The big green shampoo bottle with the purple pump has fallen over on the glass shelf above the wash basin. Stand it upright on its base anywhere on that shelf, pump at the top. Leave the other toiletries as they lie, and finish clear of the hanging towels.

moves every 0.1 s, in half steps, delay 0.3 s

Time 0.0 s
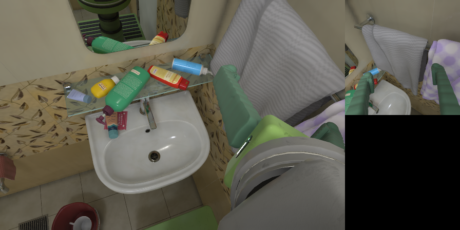C562 R542568292542564564583502444140e570526165

hold
R491506504
R476518515
R458532527
R440546537499498498500
R429554543
R426558545499498498495
R425558546
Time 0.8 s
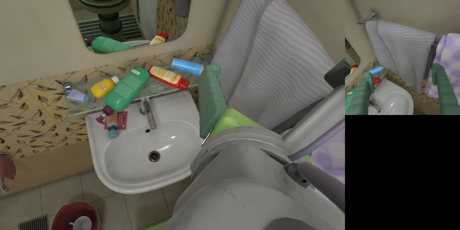C562 R536573296542564564583502444140e568523170

R423558547502498499491
R425560546
R425560546502496499487
R425558546
R426558548503496500487
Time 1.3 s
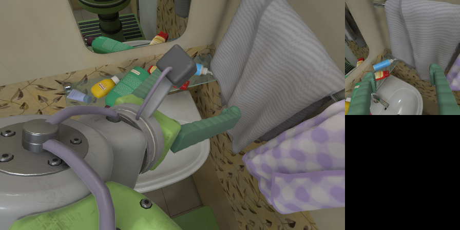C562 R515589308544563564583500444127e552515191

R426560548
R426560548503496500487
R426560548503496500500
R429562548503496500494
R430562550503496500500
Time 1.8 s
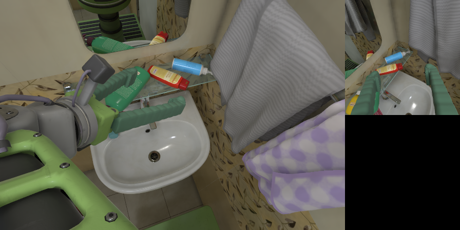C562 R493607322544561566583499445105e525515214

R430562550504496499500
R431562551504496499500
R432564553504496499500
R437562552506496501500
R443562550
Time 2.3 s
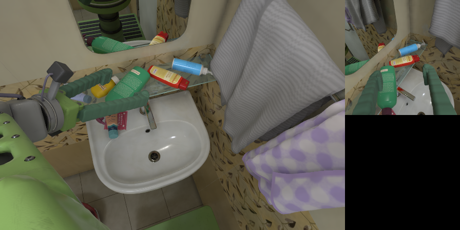C562 R474624335544559567584499446099e502523230

R454550542503496500500
R467536532503496500500
R482520519504496502500
hold
hold
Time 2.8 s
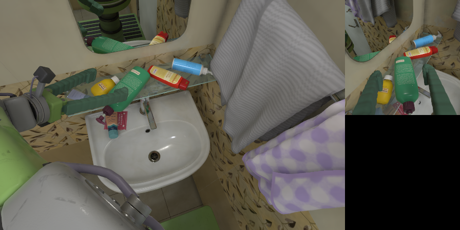C562 R460639347544557569585499447099e486536242

R500500500
R500502500500500500492
R509504506502500499500
R524506515503498498500
R536516528506498495500
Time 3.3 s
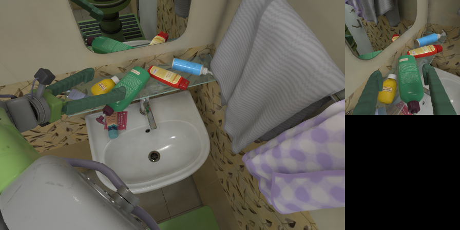C562 R459640348543556571585500448099e485536243

R544526542512500493500
R543540548511500492500
R537548547
R530548537
R522544529
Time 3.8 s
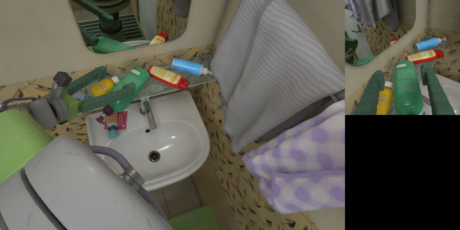C562 R468646357545549574586500448091e485540249

R513536520
R511530514
R513524508
R517516500
R520508493
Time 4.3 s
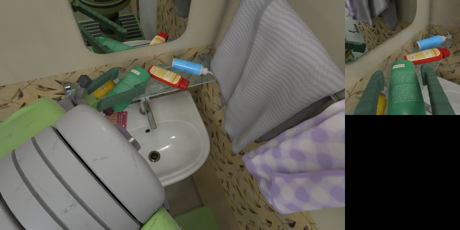C562 R474657364546548575585499448091e483546257

R522502489
R525500486
R525502486500500500500
R516502491
R506500495
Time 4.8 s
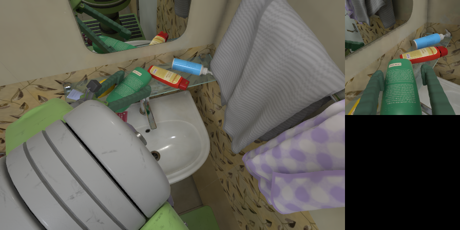C562 R479659362545548575586500449091e485545257

hold
hold
R500504500
R496510505499498498500
R493516510
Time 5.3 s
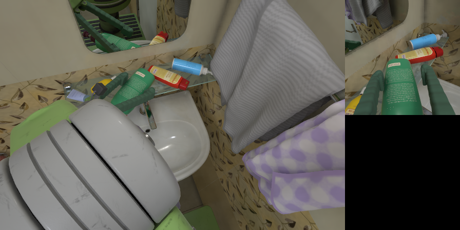C562 R481659361545548575586500448092e486544256

R497522512500498497500
R501524512
R503526510499498498500
R503522510
R501512504
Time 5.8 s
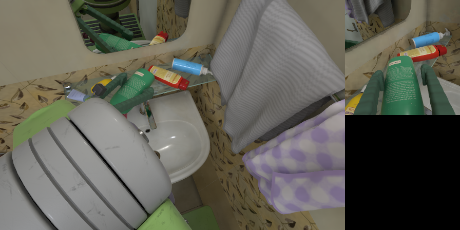C562 R480663363544548576586500450092e484546258

hold
hold
R500500500501500502460
R500500500500500500460
R500500500500500500460
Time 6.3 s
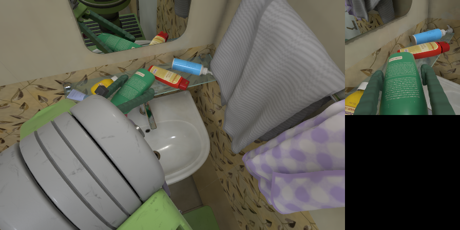C562 R481667365544548576587499450091e483549260

hold
R502500499500500500460
R502500499500500500490
R502500499500500500490
R502500499500500500490
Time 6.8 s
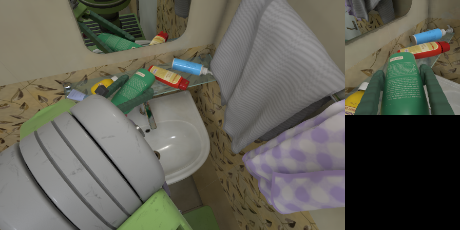C562 R480667365544548576587500450086e483549260

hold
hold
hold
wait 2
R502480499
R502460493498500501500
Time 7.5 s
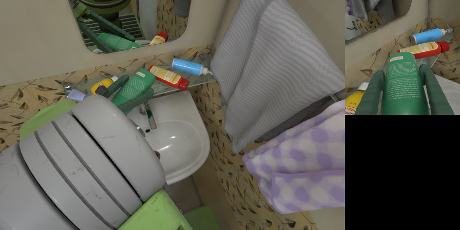C562 R481667365544548576587500450085e483549260

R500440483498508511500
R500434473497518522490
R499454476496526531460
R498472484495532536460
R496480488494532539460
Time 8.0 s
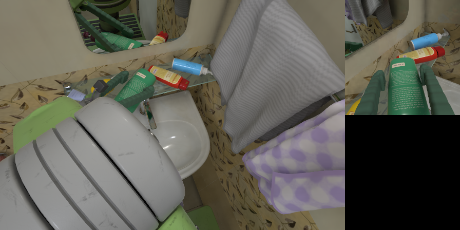C562 R481657362544551574584504447087e487543257

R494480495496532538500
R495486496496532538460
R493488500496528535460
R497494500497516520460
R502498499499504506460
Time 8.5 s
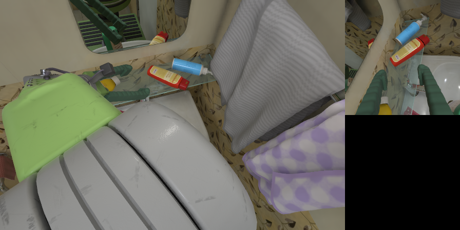C562 R480649358542570557557529423076e496535251

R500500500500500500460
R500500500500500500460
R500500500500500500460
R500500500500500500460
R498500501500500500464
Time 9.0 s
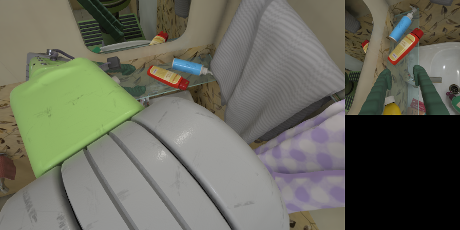C562 R479649358540575554548533419050e498534251

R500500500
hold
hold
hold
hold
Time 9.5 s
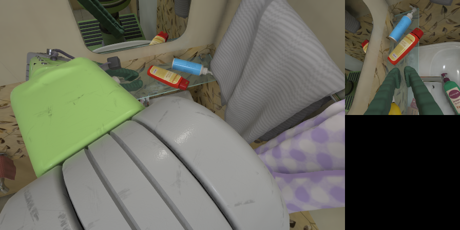C562 R479649358539575554548533419000e498534251

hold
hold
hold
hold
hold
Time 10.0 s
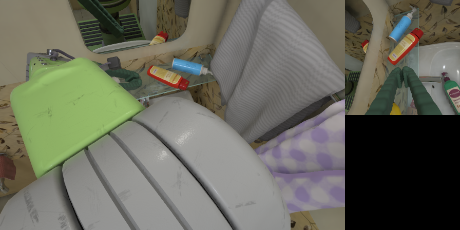C562 R479649358539575554548533419000e498534251

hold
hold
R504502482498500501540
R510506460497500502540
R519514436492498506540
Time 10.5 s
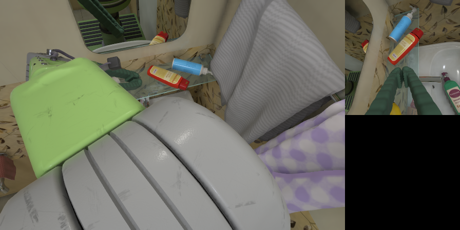C562 R479649358539575554548533419000e498534251

R523528420486494511540
R524542422479492516540
R525552429473492520540
R520558443470492523540
R518562454470492523540
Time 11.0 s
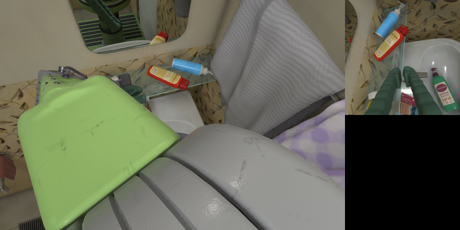C562 R484654341531582548549529418014e506526243

R514564462470492523540
R512568469470490523540
R511574472471490522540
R511580474472490523540
R506588478472490523534
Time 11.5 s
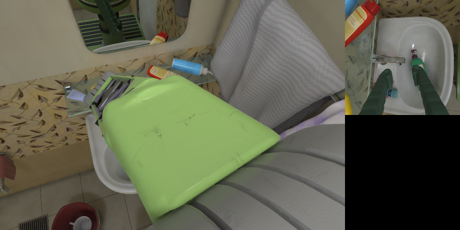C562 R489672329510596525552517416059e514525246

R504594482472490523500
R502600486476492521500
R499602488480494517500
R497602490487494512500
R495602494490496510500
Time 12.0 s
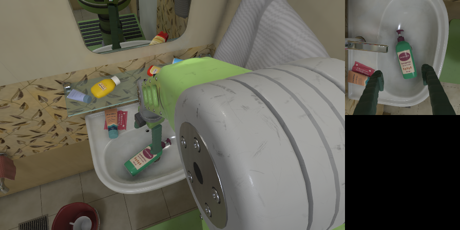C562 R491693323491600502556507417099e517534262

R492602496495498506500
R489602498
R486596501
R485588504
R487568502
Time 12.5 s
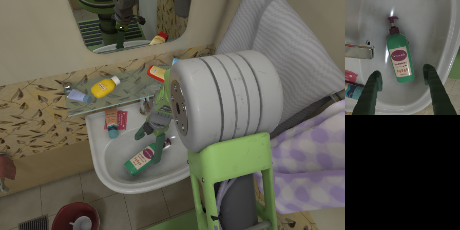C562 R489725321482598490558503419102e515558286

R490546500
R494522502
R498508501
hold
hold
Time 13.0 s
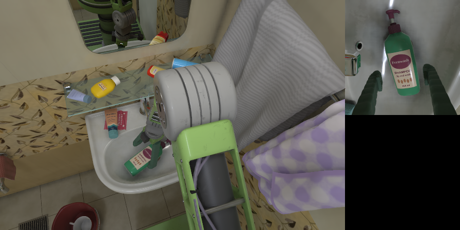C562 R486741322482598491558503419102e511571293

R498516497503500498493
R494536495505498494500
R491554492507496490500
R492560493509496488500
R494554495506498491500
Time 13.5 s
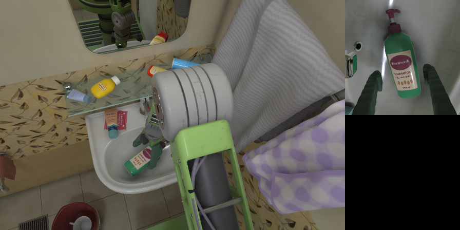C562 R486743321483598492559504419102e511572293

R495542496
R497524500
hold
R500498500503500500500
hold
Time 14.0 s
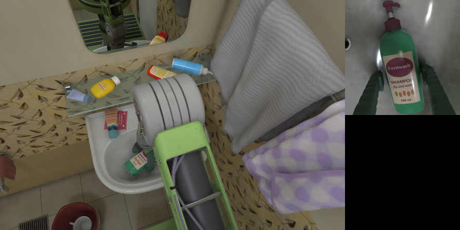C562 R484757320490599496561502421095e503583296

hold
hold
R500504500
R500506500
R498508501
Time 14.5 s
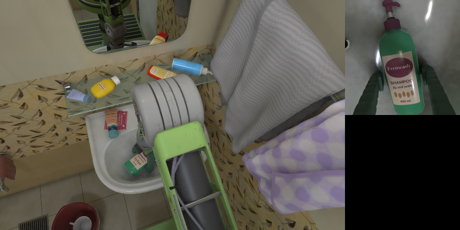C562 R484757320490599497561503421095e502583295

R497508500
R499508498
R499508498
R500508500
R500508500
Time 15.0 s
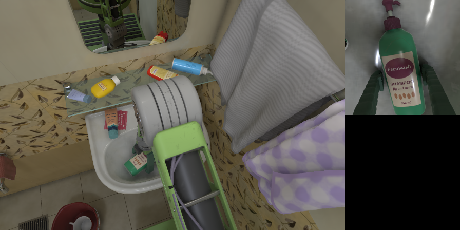C562 R484759320490599497561503421095e502584296

R500500500
hold
hold
hold
hold
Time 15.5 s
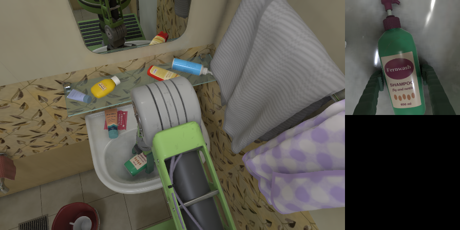C562 R484760320490599496561503421095e502585296

hold
R500500500500500500460
R500500500500500500460
R500500500500500500460
hold
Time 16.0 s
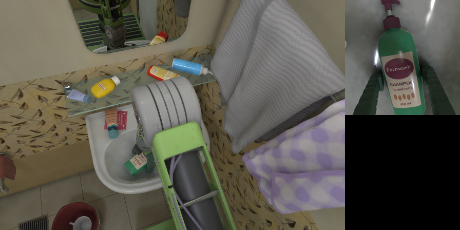C562 R484760320490599497561503421095e502585296

R500500500500500500460
R500500500500500500460
R500500503500500500490
R500500503500500500490
R501500502500500500490
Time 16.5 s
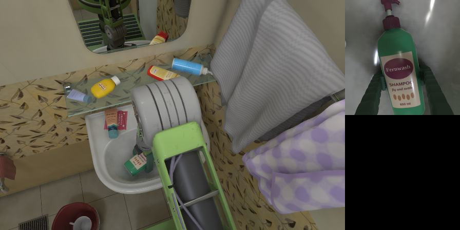C562 R484760320490599497561503421082e502585296

R500500500
hold
hold
hold
hold
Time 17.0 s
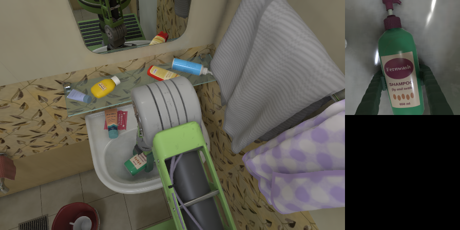C562 R484760320490599497561503421080e502585296

hold
R500488497
R500476497
R502462496
R504448492
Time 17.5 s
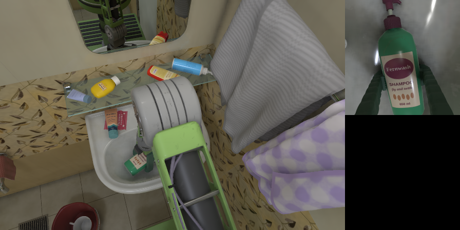C562 R484759320490599496561503421080e502584296

R504444492
R504450489
R504464489
R504474492
R504484495
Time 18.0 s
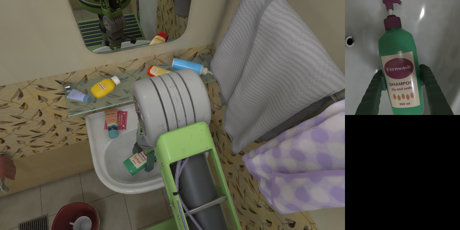C562 R485747318490599497561504421080e504573292

hold
hold
hold
hold
hold
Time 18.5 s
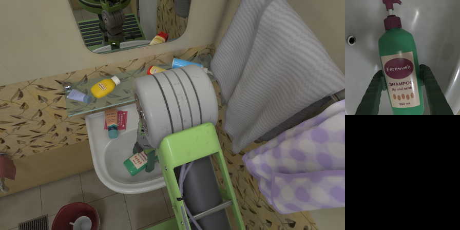C562 R485744317490599496561503421080e504570291

hold
hold
hold
hold
R502480496
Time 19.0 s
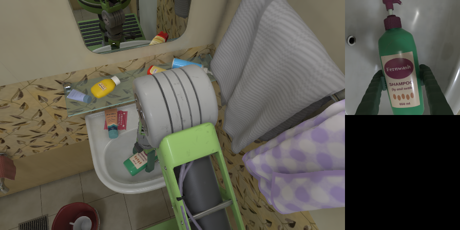C562 R485744317490599496561503421080e504570291

R504460492499500496500
R509436486500500493500
R511420484501500492500
R512408486506500488500
R513402490510496483500
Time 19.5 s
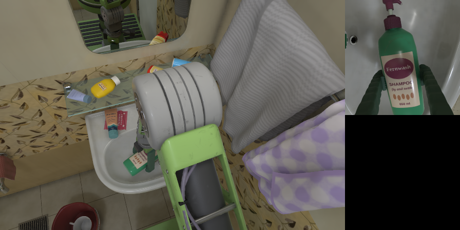C562 R486737315492600496561502421080e505564287

R509398498516492481500
R507398510521490482500
R504402519524488482500
R499406526527484482500
R496412531528484484500
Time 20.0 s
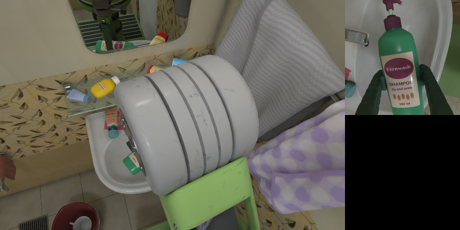C562 R489711314505599509565503424080e504542268

R495418534528484484500
R495422536528482484500
R493426538529482486500
R493428538530482487500
R494430539530484487500
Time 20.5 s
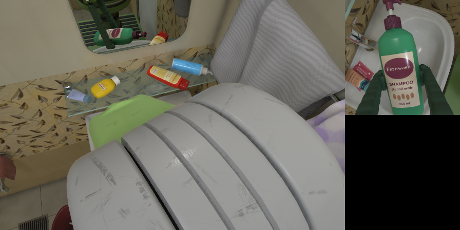C562 R488691321515593533575511435080e504532253

R493432540529484486500
R491434539531484484500
R493436538532484486500
R494440539530484487500
R494442542530484487500
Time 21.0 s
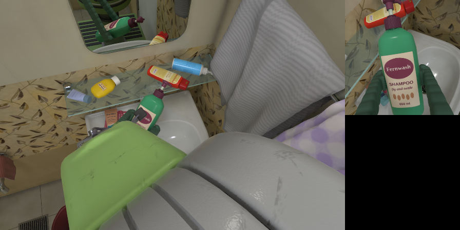C562 R486671333519576563587516454080e504526242

R493444540530486487500
R491446539530486487500
R491448539530486487500
R491454542530486487500
R489456543531486484500
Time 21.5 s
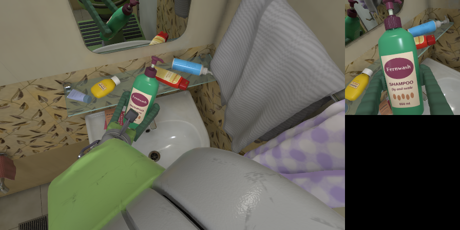C562 R485657343517554582594516470080e503527241

R488462544531486484500
R487466547530486487500
R487476552530486487500
R486484555530486487500
R484500559527486490500
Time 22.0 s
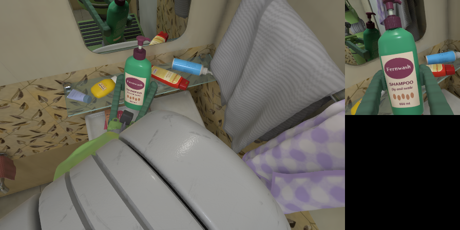C562 R482645355510526596599510487080e497532248

R487512562524488492500
R491518552515494496500
R493518535506496498500
R496506515
hold
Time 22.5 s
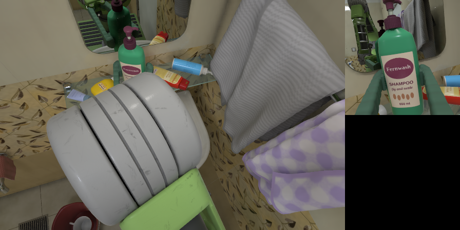C562 R477646372499500600600502501080e491552270

hold
R502498499
hold
R500504500
R500506500
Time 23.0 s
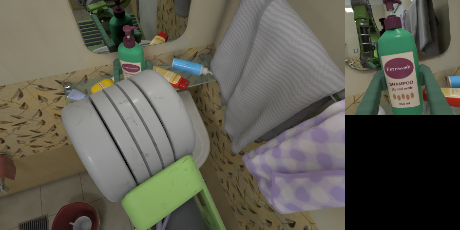C562 R477647374498500600600501502080e492554272

R499508498
R502508499
R502506499
R500504500
R499504498
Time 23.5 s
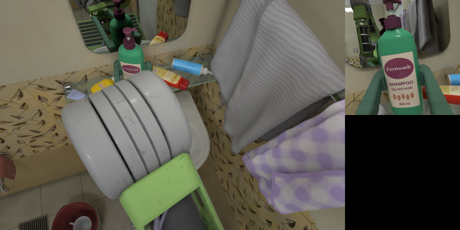C562 R477649375498499600600501502080e491555273

R499506498
R500508500
R500498500500500500500
hold
hold
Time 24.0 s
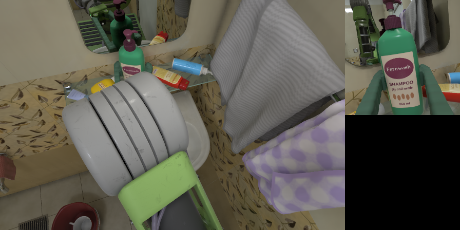C562 R477650375498499600600502502080e490557274

hold
hold
hold
R500500500500500500526
hold
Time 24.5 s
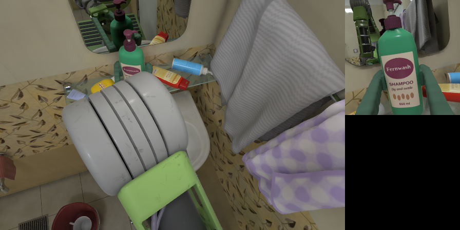C562 R477650375498499600600501502080e490557274

hold
hold
hold
hold
hold
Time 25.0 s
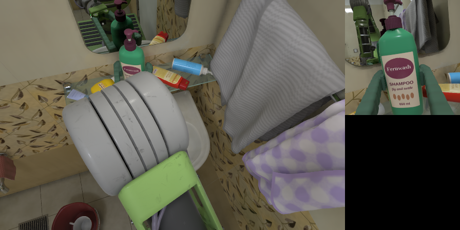C562 R477650375498499600600502502088e490557274

hold
R502500499
R500498487
R500496470
R502490449493500500500
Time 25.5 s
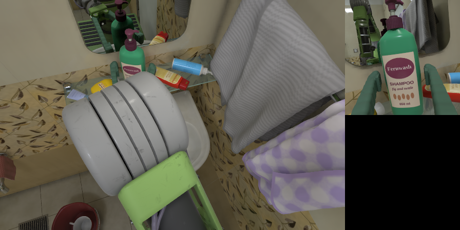C562 R477650374498499600600501502106e490557274

R501482432484500499500
R501474424478502497500
R501468424470502497500
R502464429469500498500
R504458432472500499500
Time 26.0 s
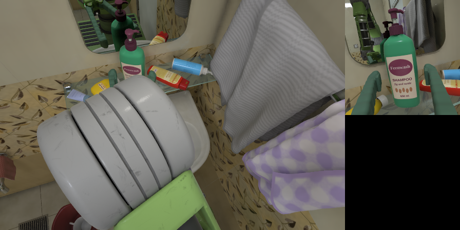C562 R477647362498507600600501502106e490549267

R501462444480500500500
R497472462490500500500
R498484481
hold
hold
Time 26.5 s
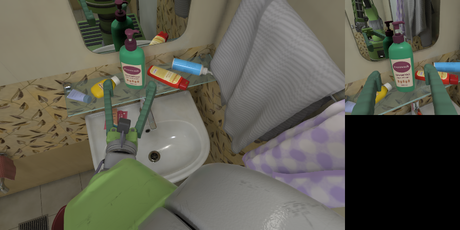C562 R478637344498528596600500502106e504526240

hold
hold
hold
hold
hold
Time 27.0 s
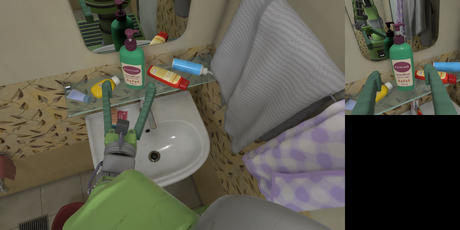C562 R477636343498529596600500502106e506523236

hold
hold
hold
hold
hold
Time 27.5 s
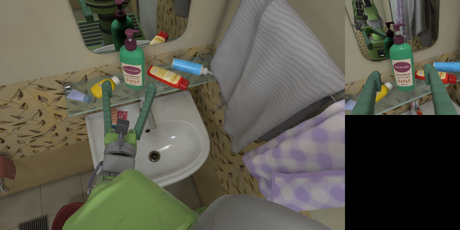C562 R477636343498529596600500502106e506523236

hold
hold
hold
hold
hold
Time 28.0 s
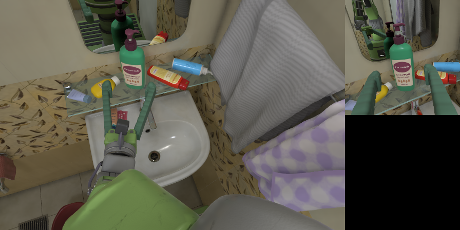C562 R477636343498529596600500502106e506523236

hold
hold
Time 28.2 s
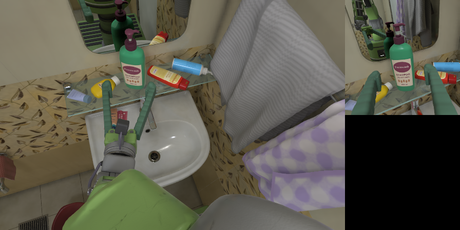C562 R477636343498529596600500502106e506523236

hold
hold
hold
hold
hold
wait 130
done
